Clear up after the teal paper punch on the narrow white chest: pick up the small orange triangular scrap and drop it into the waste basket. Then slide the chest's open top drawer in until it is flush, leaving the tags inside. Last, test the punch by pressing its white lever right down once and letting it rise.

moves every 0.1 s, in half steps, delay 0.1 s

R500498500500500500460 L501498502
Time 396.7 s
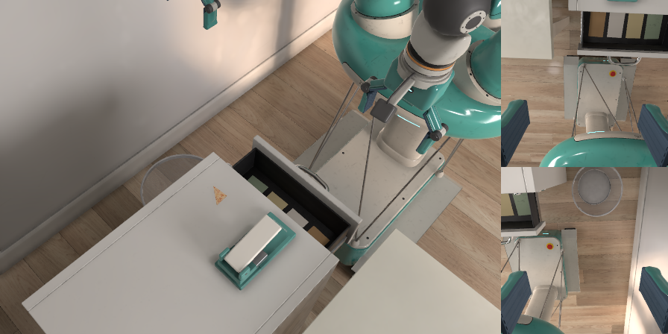C557 R483655433500600500428500569096e534586483 L565647363500600500428500569096e632581390

R504506493499500502460
R506520478495498505460
R512536460490498509460 L502496499
R516552442486498510460
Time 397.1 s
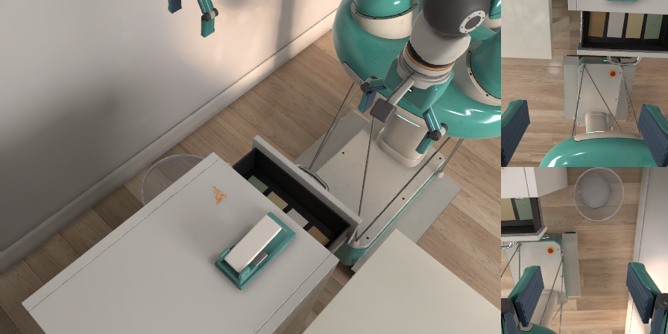C557 R484658429497600497427500569070e534586482 L565647363500600500428500569096e631581390

R517562431485496512460
R520566426485496514460
R519568425483496515466
R521568424481496515500
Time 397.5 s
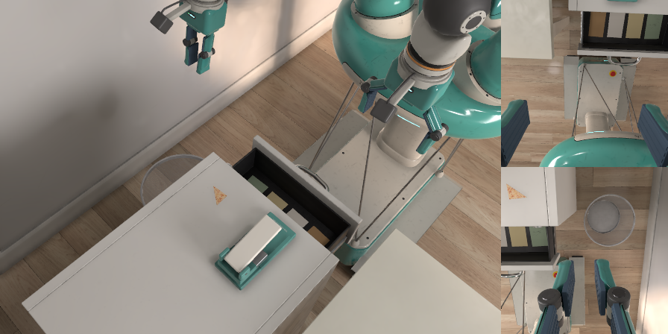C557 R487672414488598487426500567012e533587478 L565647363500600500428500569096e632581390

R519568425481496515500
R519568425483496515500
R519570425481496515500
R518570427478496518500
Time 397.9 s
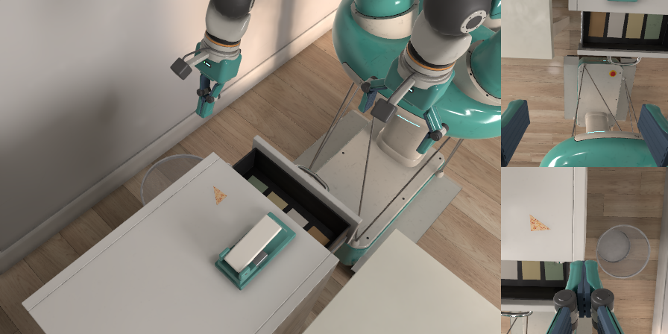C557 R491687398479594475424500565000e532592468 L565647363500600500428500569096e632581390

R518572429480494518500 L501498502
R519572431483496515500
R519572437488498509500
R516570444
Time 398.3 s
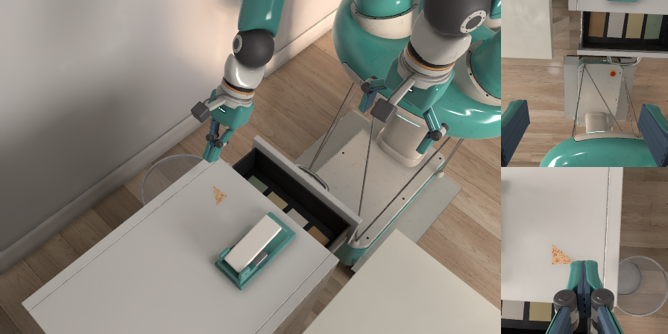C557 R495703383470587462422500562000e529601457 L565647363500600500428500569096e632581390

R512560458
R505546472
R500526485
R500508494
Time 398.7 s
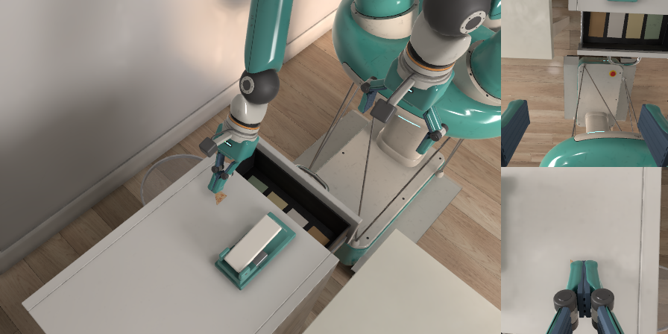C557 R498716375469587461422500562000e528612446 L565647363500600500428500569096e632581390

R500498500
hold
hold
hold
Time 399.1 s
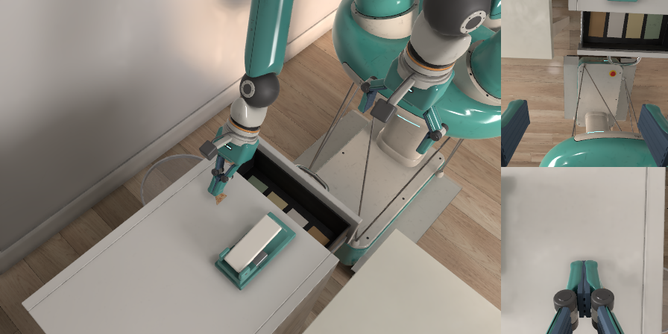C557 R498716375469587461422500562000e528613445 L565647363500600500428500569096e632581390

hold
R501494502
hold
hold
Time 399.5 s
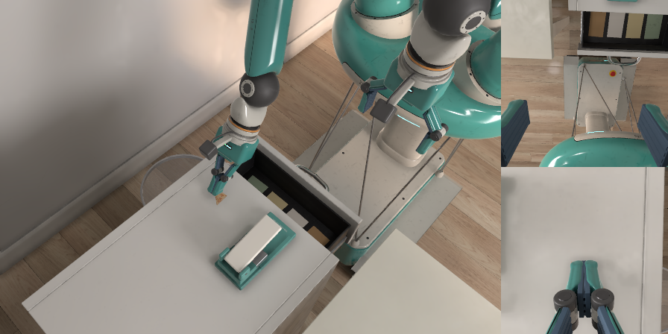C557 R498716375469587461422500562000e528613446 L565647363500600500428500569096e632581390

R500498500
R502504499
R506512498
R506516498
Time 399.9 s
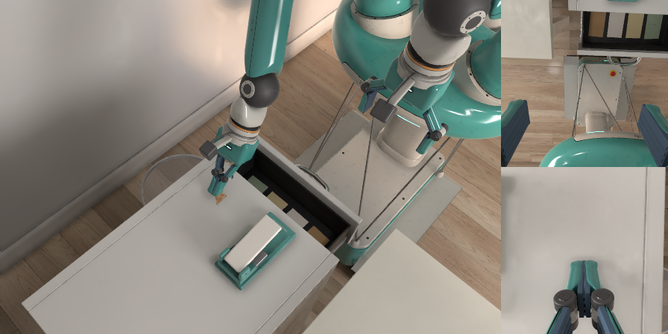C557 R498717375469587461422500562000e528613445 L565647363500600500428500569096e632581390

R504516499
R500514500
R501512502
R501508502
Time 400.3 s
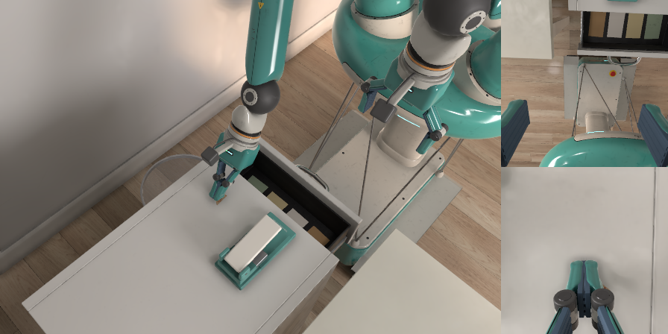C557 R498721374469587461422500562000e528616444 L565647363500600500428500569096e632581390

R502508501
R505508503
R510508506501502498500
R519508509501504498500
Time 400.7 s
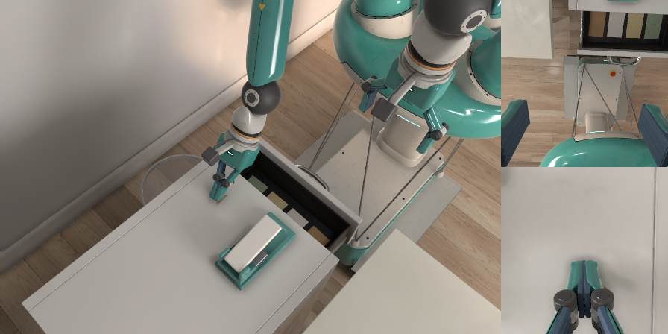C557 R498721375468586460422500562000e528617444 L565647363500600500428500569096e632581390

R526508514501504498500
R531508517502504499500
R533508516501506498500
R534508518501506498500
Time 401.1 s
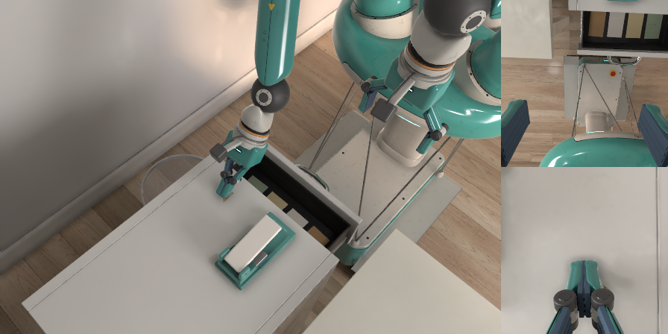C557 R503721377466586461424500565000e529615443 L565647363500600500428500569096e632581390

R536508517501506498500
R534508518501506498500
R534508518501506498500
R531508517501506498500
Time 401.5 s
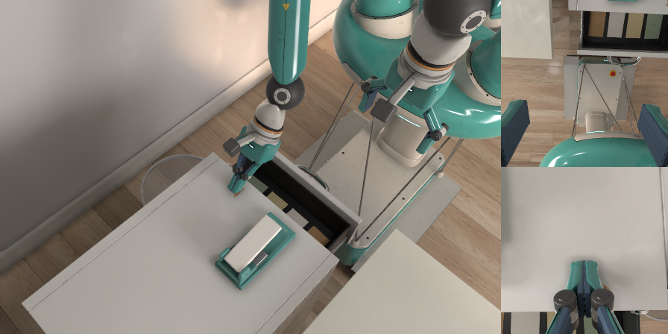C557 R509721380465586463427500569000e531612443 L565647363500600500428500569096e632581390

R529508515
R524508512503504497500
R520506511
R514498507
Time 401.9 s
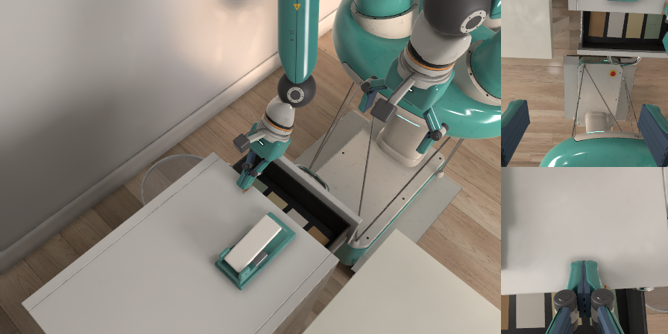C557 R513721382464586464430500571000e533611442 L565647363500600500428500569096e632581390

R508488506
R506482507500498500500
R507482511
R509490518500498500500
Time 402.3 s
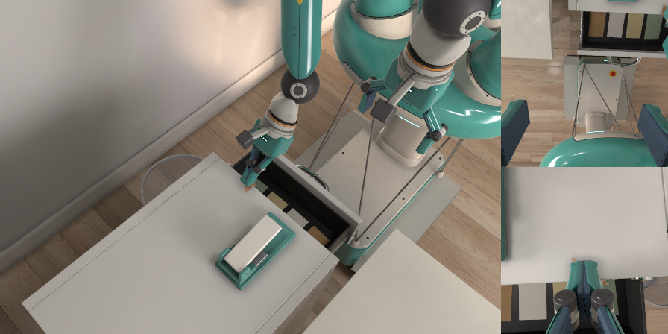C557 R515719383465587465429500571000e534609443 L565647363500600500428500569096e632581390

R510496522500496500500
R508498514
R504498507
hold
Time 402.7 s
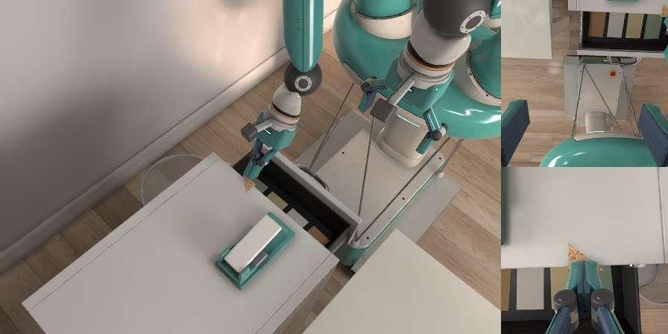C557 R516719387465587464428500569000e534607445 L565647363500600500428500569096e632581390

hold
R500498500500500500540
R500496500500500500540
R502496499500500500540
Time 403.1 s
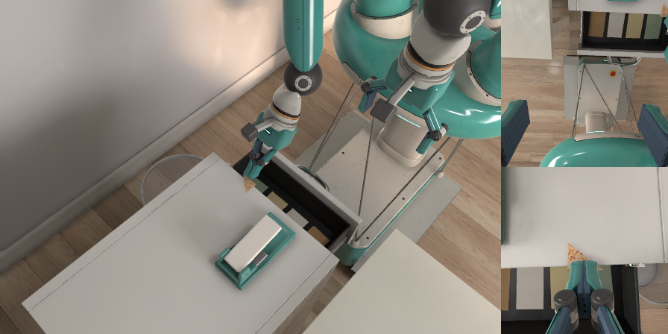C557 R516719387465587464428500569000e534607445 L565647363500600500428500569096e632581390

R502498499500500500540
R501498502500500500535
hold
hold
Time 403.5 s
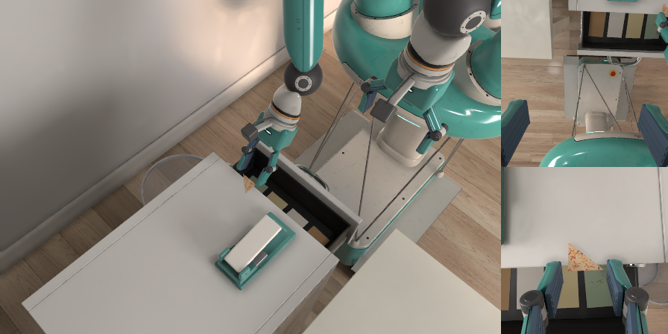C557 R516719387465587464428500569049e534607445 L565647363500600500428500569096e632581390

hold
R500498500
R500506500
R501516502
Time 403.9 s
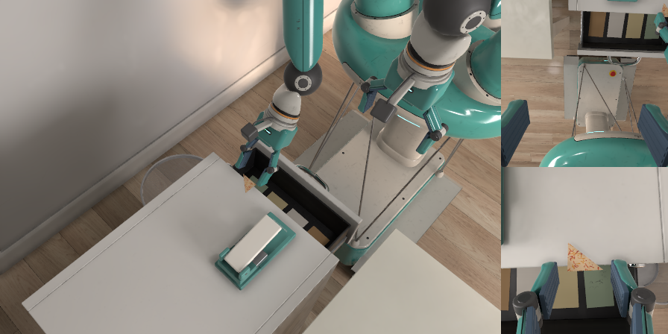C557 R516719387465587464428500569050e534607445 L565647363500600500428500569096e632581390

R501518502
R501514502
R500508500
R500506500
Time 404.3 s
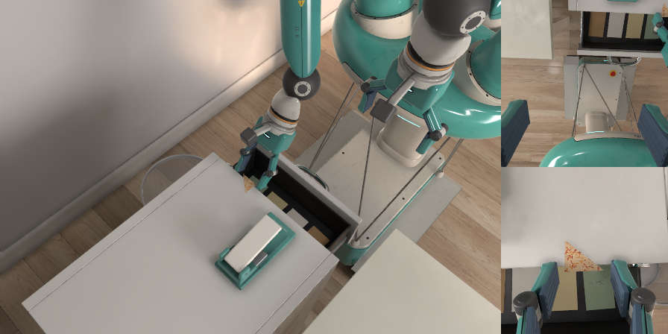C557 R516723387465587464428500569050e533609444 L565647363500600500428500569096e632581390

hold
hold
hold
R502496499500500500485
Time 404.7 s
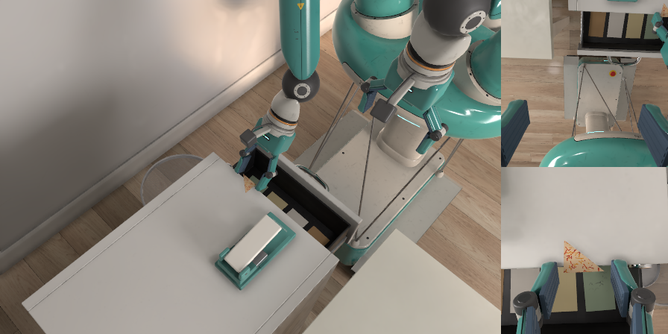C557 R516724387465587464428500569050e532610443 L565647363500600500428500569096e632581390

hold
hold
R499498502
hold
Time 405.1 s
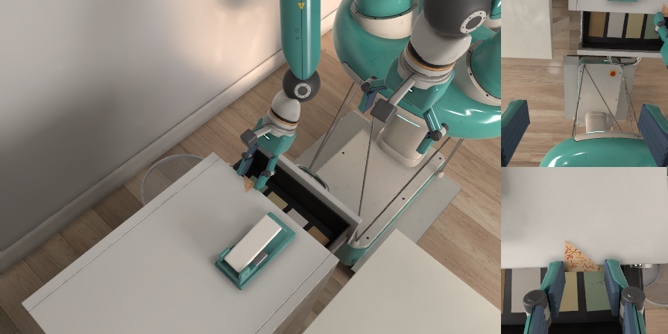C557 R516723387465587464428500569038e533610443 L565647363500600500428500569096e632581390

hold
R500494500500500500496
R499486498
R494474491
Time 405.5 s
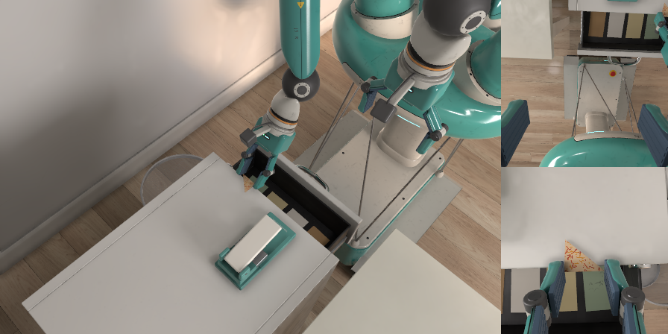C557 R516723387466587464428500569037e532610444 L565647363500600500428500569096e632581390

R486464485
R486468485
R494482493
hold
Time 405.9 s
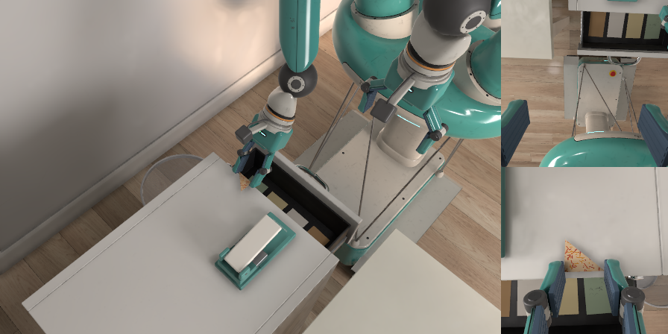C557 R514717384466587464428500569037e533607445 L565647363500600500428500569096e632581390

hold
hold
R484496517501502498500 L500506506500500500460
R466496536503504497500 L499516513500500500460
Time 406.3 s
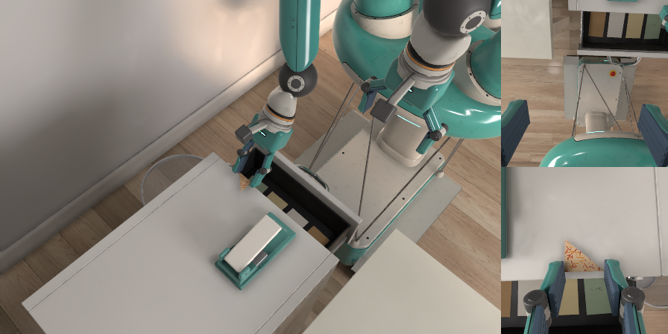C557 R513717384466587464428500569037e534607445 L565647363500600500428500569096e632581390

R446494556505506495500 L494526518498500501460
R437494568506506492500 L494532522
R434494578506506492500 L493540527499500502460
R438496585506506492500 L494546531499500502460
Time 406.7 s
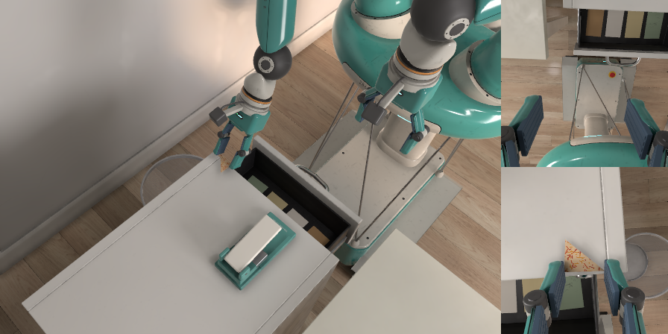C557 R502716397468590469431501572037e528605454 L564654367500600499428500569069e631581390

R446498593510508489500 L494550533499500502460
R451500598511508489500 L492552533499500502460
R458500600511508489500 L490552534499500502466
R463504601510508489500 L490552534
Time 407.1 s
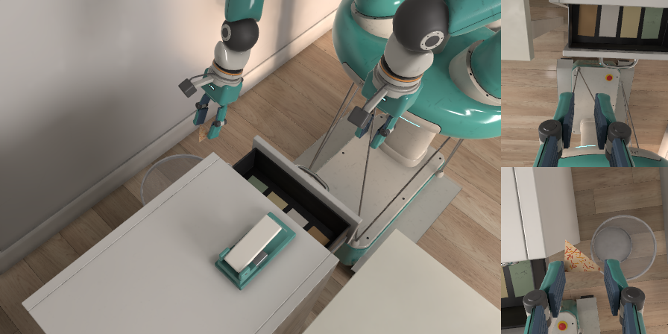C557 R490716417474593476435501576037e521603468 L562665373498600498428500569012e629581391

R466518598510510489500 L492552533499500502500
R467534594511510489500 L493552535
R471556580510508489500 L493552535499500502500
R478576564508506492500 L490552534
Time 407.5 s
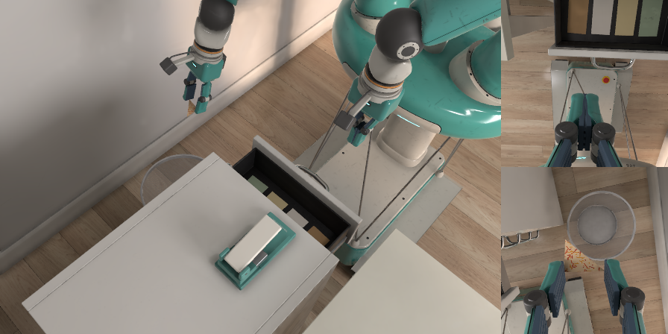C557 R482722437480597484441501580037e516605479 L560677381497600497428500569000e624583392

R482590548507504494500 L490552534499500502500
R486596533 L492552531
R491600521501502498500 L492552533499500502500
R495602512 L492554531497500503500
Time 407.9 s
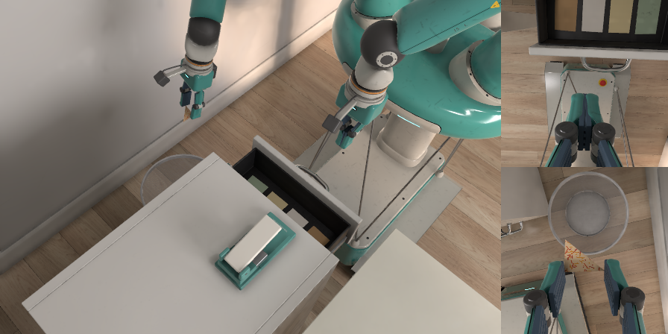C557 R479742446484598488443501582037e508619481 L558689388496600496428500569000e618585392

R498602507502502499500 L492556531
R497604503502502499500 L493556529499500502500
R497604503 L494556524499500502500
R499604502502502499500 L493556520
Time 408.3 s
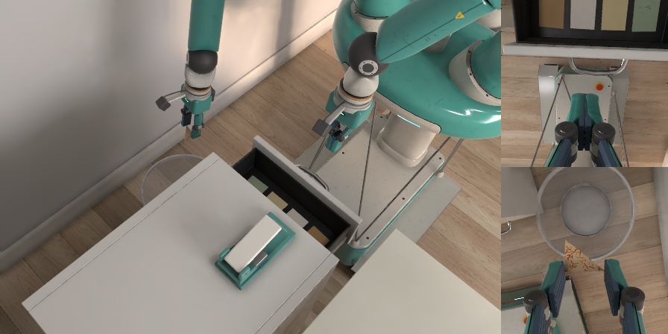C557 R478766448486598490444501583037e502639479 L556702394495600494428500569000e609590394

R497602503 L494558518
R497602503 L493560514
R497604503499500498500 L495562512
R497604503501502498500 L496560509
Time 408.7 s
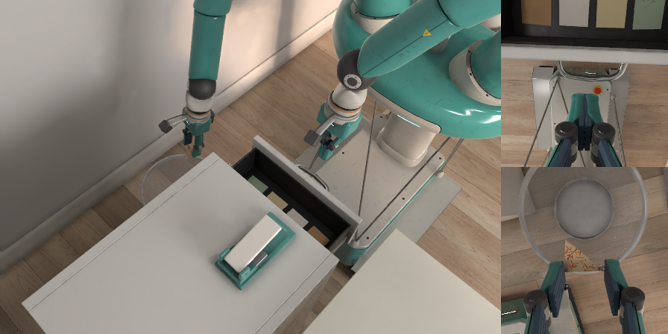C557 R478789449487599491444500583037e502662477 L555715397494600494428500569000e601597394

R497602503 L495558505
R497600503502502499500 L497554503
R495588503 L496546501
R497572503 L498538501
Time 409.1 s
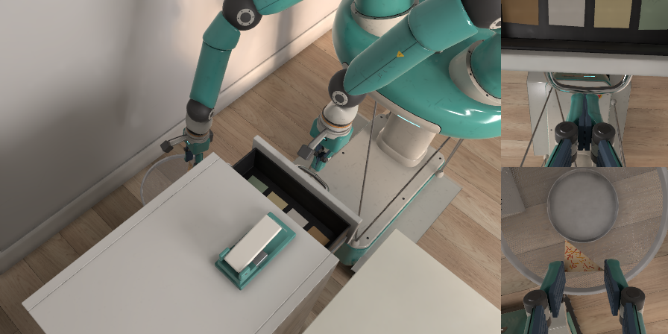C557 R478811449489599492446500584037e509687476 L554728398494600494428500569000e593607392

R498548501 L499528498
R499528498 L499518498
R498510501 L500508500
R500500500500500500500
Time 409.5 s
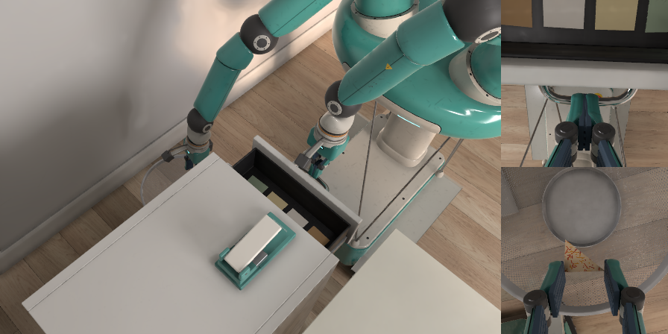C557 R477821450488599492446500584037e520703474 L553734398494600494428500569000e590612391

hold
hold
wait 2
L500496500
R501498502 L500494500
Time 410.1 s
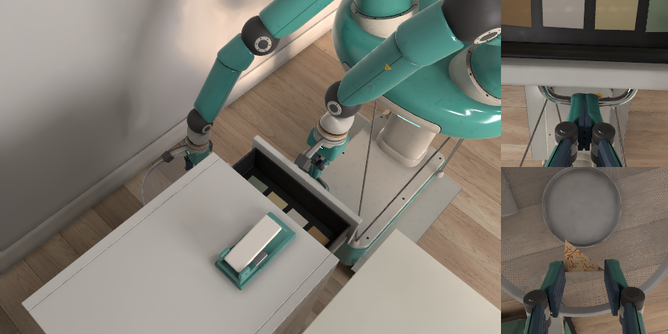C557 R477821450488599492446500584037e521704474 L553734398494600494428500569000e590613391

hold
L502496501
hold
hold
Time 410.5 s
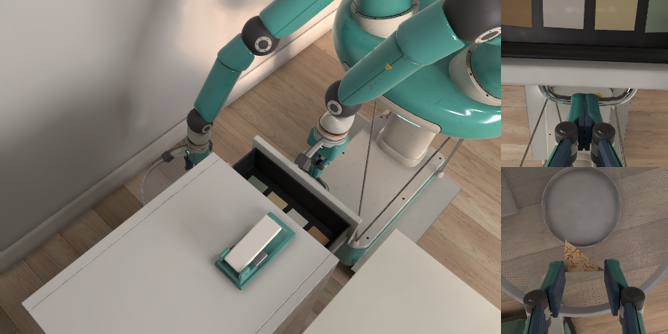C557 R477821450488599492446500584037e521704474 L553733398494600494428500569000e590612391

R500496500500500500519
hold
hold
R502498499
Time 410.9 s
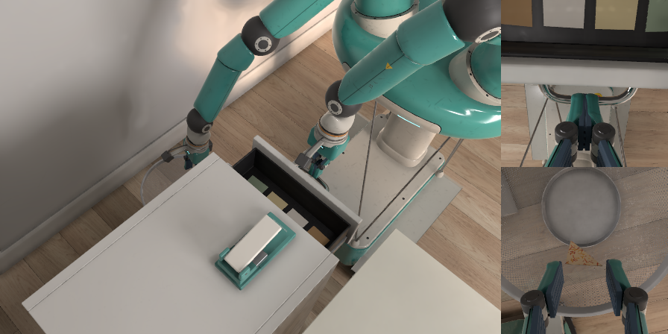C557 R477821450488599492446500584046e521704474 L554733398494600494428500569000e590612391

hold
hold
hold
hold
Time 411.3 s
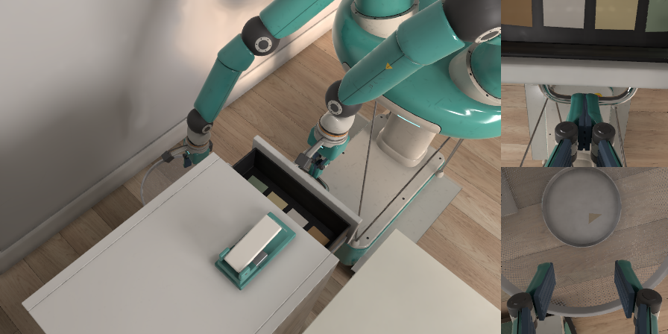C557 R477821450488599492446500584056e521704474 L554733398494600494428500569000e590612391

R501476502 L489498489497500503500
R499450502 L475498476
R496422499 L464498464495500505500
R502406499 L457498454493500506500
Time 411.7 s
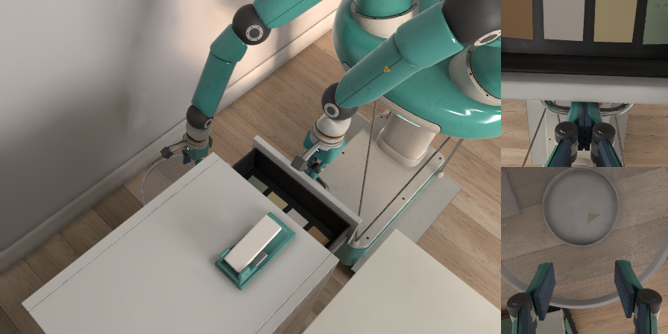C557 R477814450488599492446500584056e515697475 L550734395493599492428500569000e590613391

R502394499 L449498447492500508500
R504390501 L449498447492500508500
R504390501 L451498449492500508500
R507390502501498498500 L452498451493500506500
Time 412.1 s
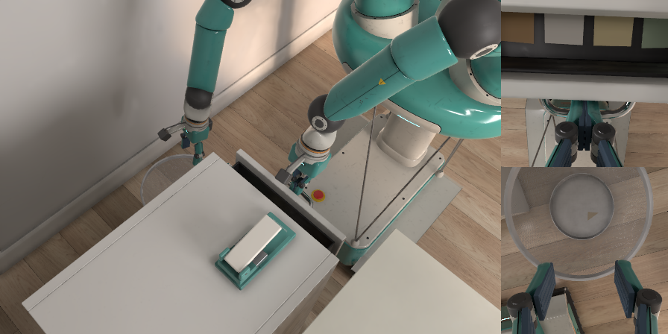C557 R477793450488599492446500584056e504672477 L540734384488598487428500569000e589617388

R509390504503498495500 L460496459495500505500
R509390504505496495500 L469496469495500505500
R510392506504496493500 L480496478
R512392505504496493500 L485496483
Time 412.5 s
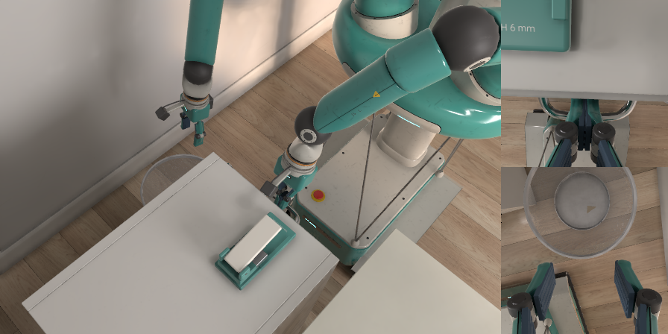C557 R478770450490599494444500583056e501649478 L532734376484597484428500569000e588622386

R512390507504496493500 L486498487499500502500
R512392505505494495500 L487498489
R511404503505496495500 L489498490
R509420502502496493500
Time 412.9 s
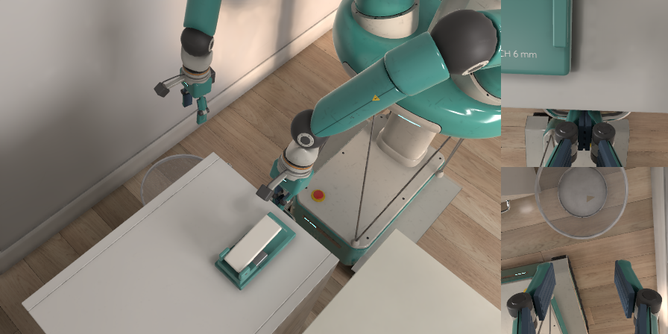C557 R481747452494600497441499581056e505628480 L531734374484597483428500569000e587623386

R504440501 L489498490497500503500
R502460499501498498500
R502480499
hold
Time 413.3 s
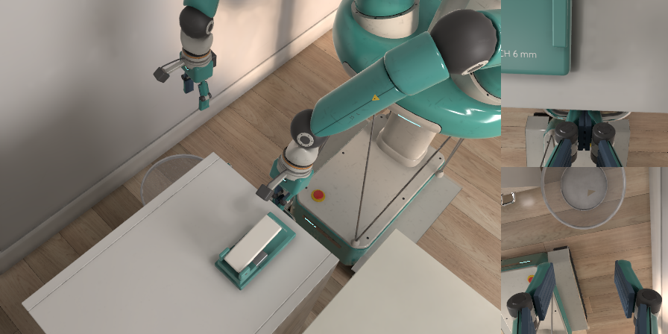C557 R482736452497600497440500580056e509617482 L531734374484597483428500569000e587624386

hold
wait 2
R498500499
R498502499
hold
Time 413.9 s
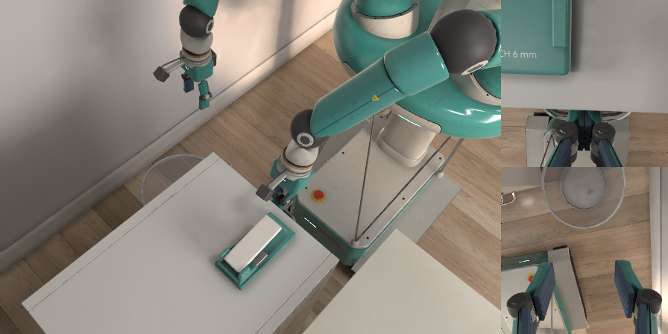C557 R482736452497600498440500580056e509617482 L531734374484597483428500569000e587624386

hold
hold
L500484500
L510466508
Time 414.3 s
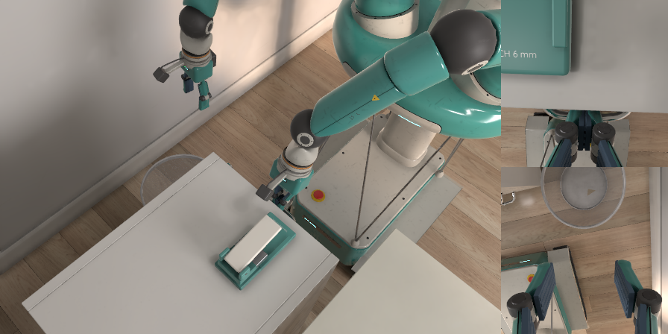C557 R482736452497600498440500580056e509617482 L531734374484597483428500569000e587624386

L518438512499502502500
L521420511499504502500
L515408500499504502500
R500498500 L508406492498504501500
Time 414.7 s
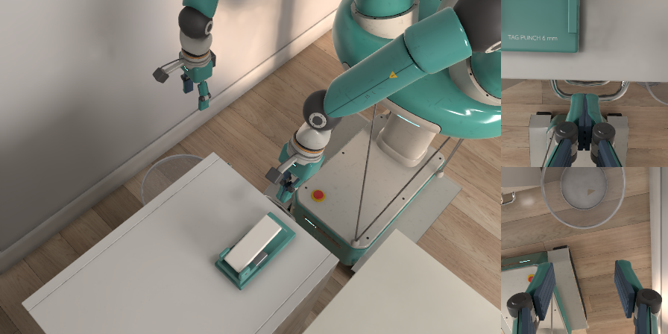C557 R482736452497600498440500580056e509617482 L534720376481597482429500570000e592613387

L502406483498504501500
L498410476499504502500
L487422458497506503500
L476438440495508503500
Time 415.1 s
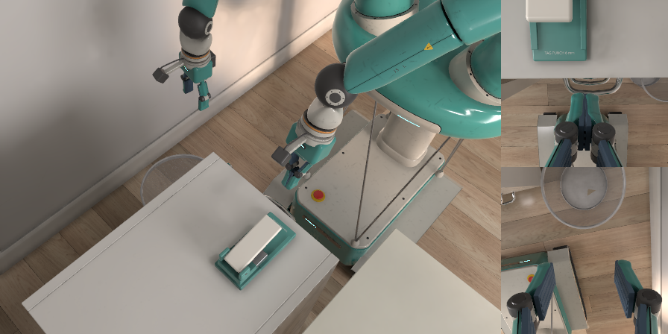C557 R482736452497600498440500580056e509617482 L534701371479596481431499573000e601601388

L466464426495508505500
L461488421495508505500
L460508426495508503500
L462516435497506503500
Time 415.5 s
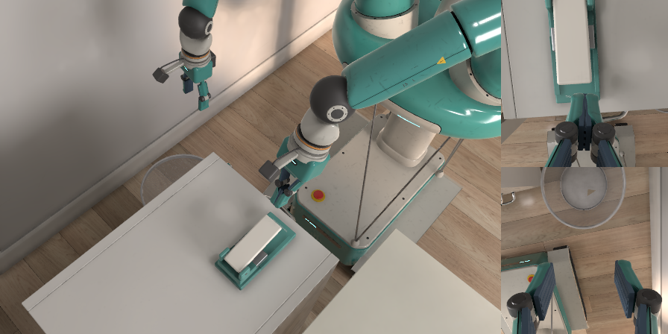C557 R482736452497600498440500580056e509617482 L526695356475595479436500577000e602603384

L472522456497504503500
L485524473
L494514491
L498502499
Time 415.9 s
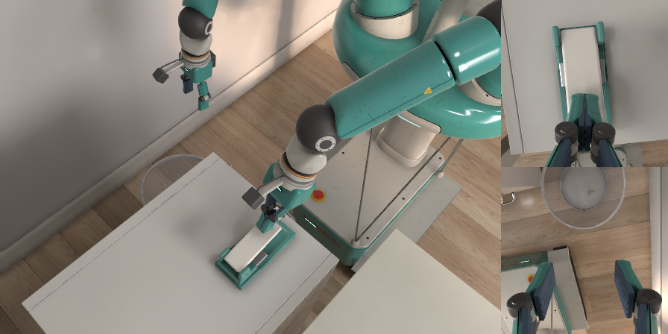C557 R482736452497600498440500580056e509617482 L521700347474594479438501578000e597612380

hold
hold
L502510501
L502520501
L503528503
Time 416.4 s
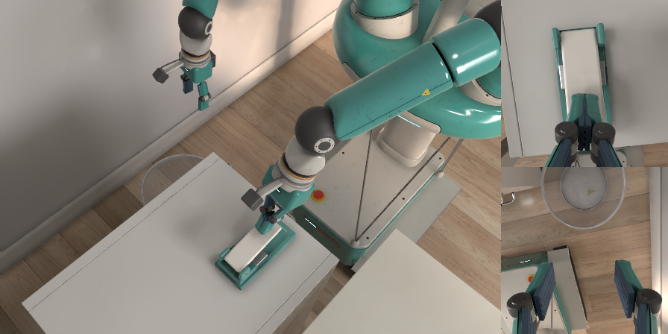C557 R482736452497600498440500580056e509617482 L521701347473594478438501578000e597613380

L503526503
L503528503
L502530501
L501528502
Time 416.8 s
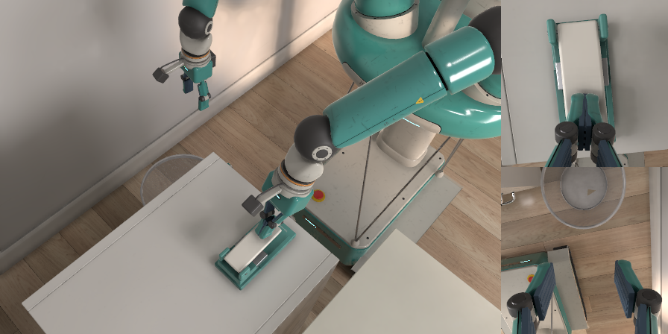C557 R482736452497600498440500580056e509617482 L521707347473594478438500578000e596616379

L501524502
L501516502
L502512501502500499500
hold
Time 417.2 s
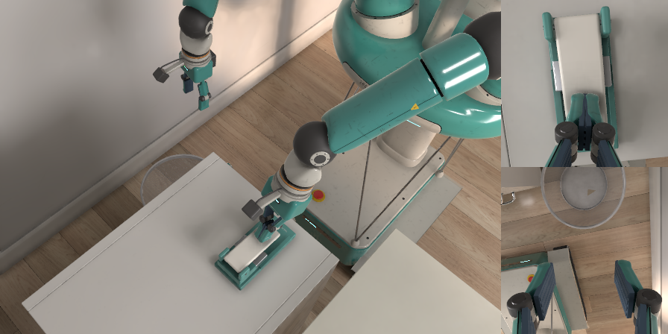C557 R482736452497600498440500580056e509617482 L521710347473594478438501578000e595618378

hold
L501502502
L501492502
L500478500
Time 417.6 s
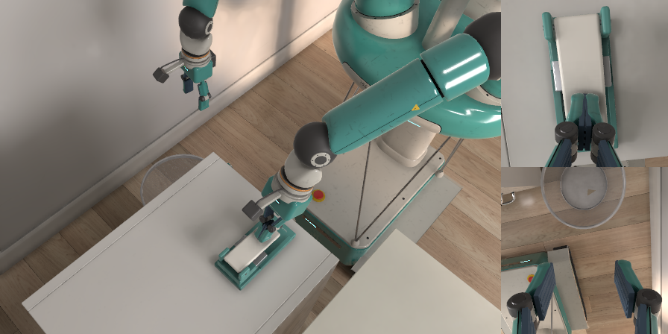C557 R482736452497600498440500580056e509617482 L521710347473594478438500578000e595618378

L500468500
L499466498
L499470498
L500468500
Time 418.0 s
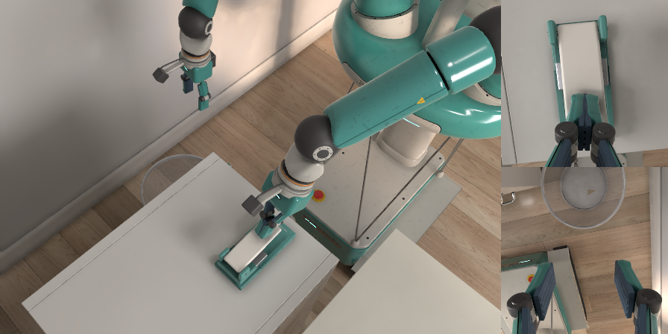C557 R482736452497600498440500580056e509617482 L521705347473594479438500578000e596615379

L500468500
L501478502
hold
L500496500
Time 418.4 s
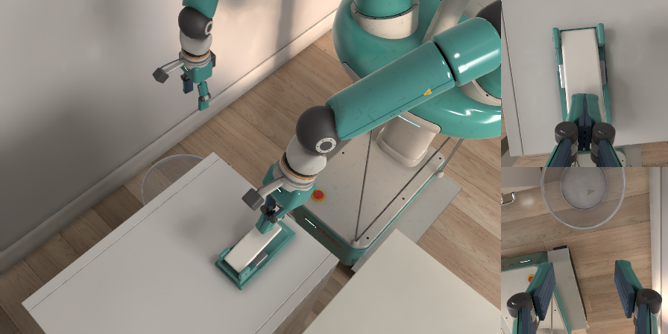C557 R482736452497600498440500580056e509617482 L521700347473594479438500578000e597613380

hold
L502492501500500500540
L510474508500500500540
L520450513500500500540
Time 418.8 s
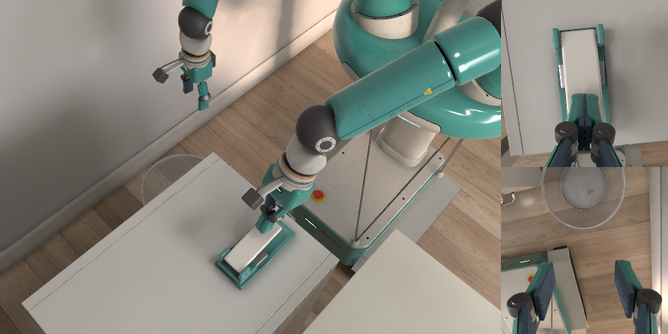C557 R482736452497600498440500580056e509617482 L521699347473594479438500578000e598613380

L537436521501496498540
L552436532505492495540
L564444537508490492540
L568452540510488489540
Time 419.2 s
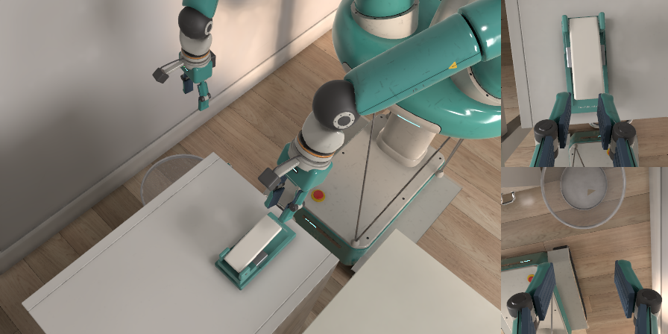C557 R482736452497600498440500580056e509617482 L528688351475595479436500577032e604602382

L564460539510488489540
L555466535508490492536
L542474524506492492500
L529482517
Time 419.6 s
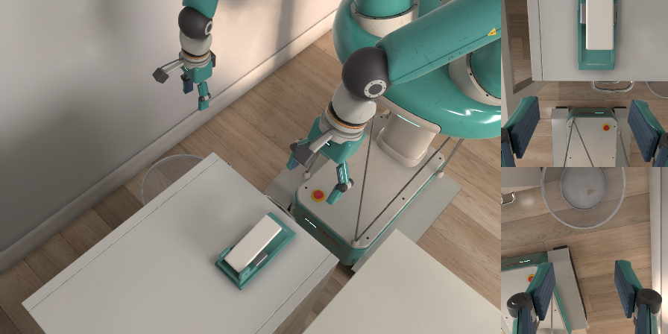C557 R482736452497600498440500580056e509617482 L541679359483597483430500571088e614592386

L515492510501498498500
hold
L500498500
hold
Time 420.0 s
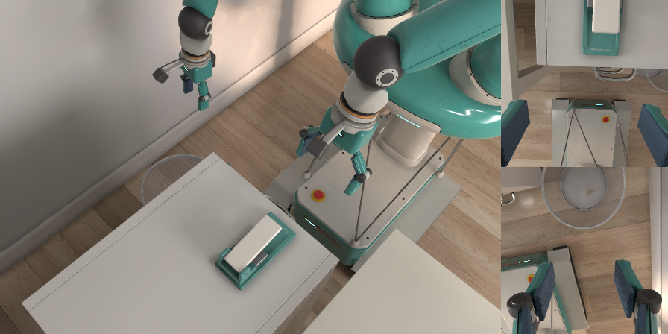C557 R482736452497600498440500580056e509617482 L545677361485598484428500570096e616589387

hold
hold
hold
hold
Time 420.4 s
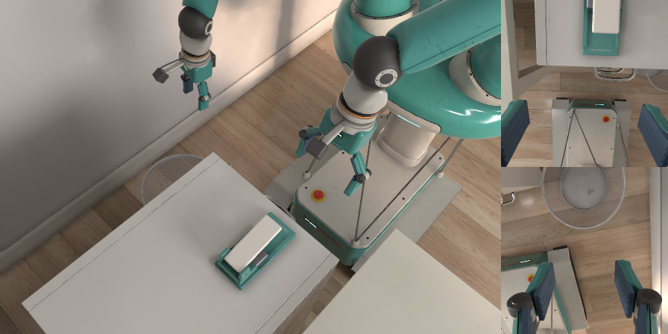C557 R482736452497600498440500580056e509617482 L545677361485598485428500570096e616590387

hold
hold
hold
hold
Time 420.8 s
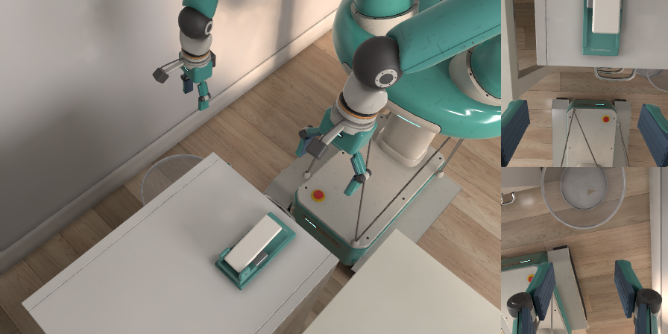C557 R482736452497600498440500580056e509617482 L545677361485598485428500570096e616590386

done
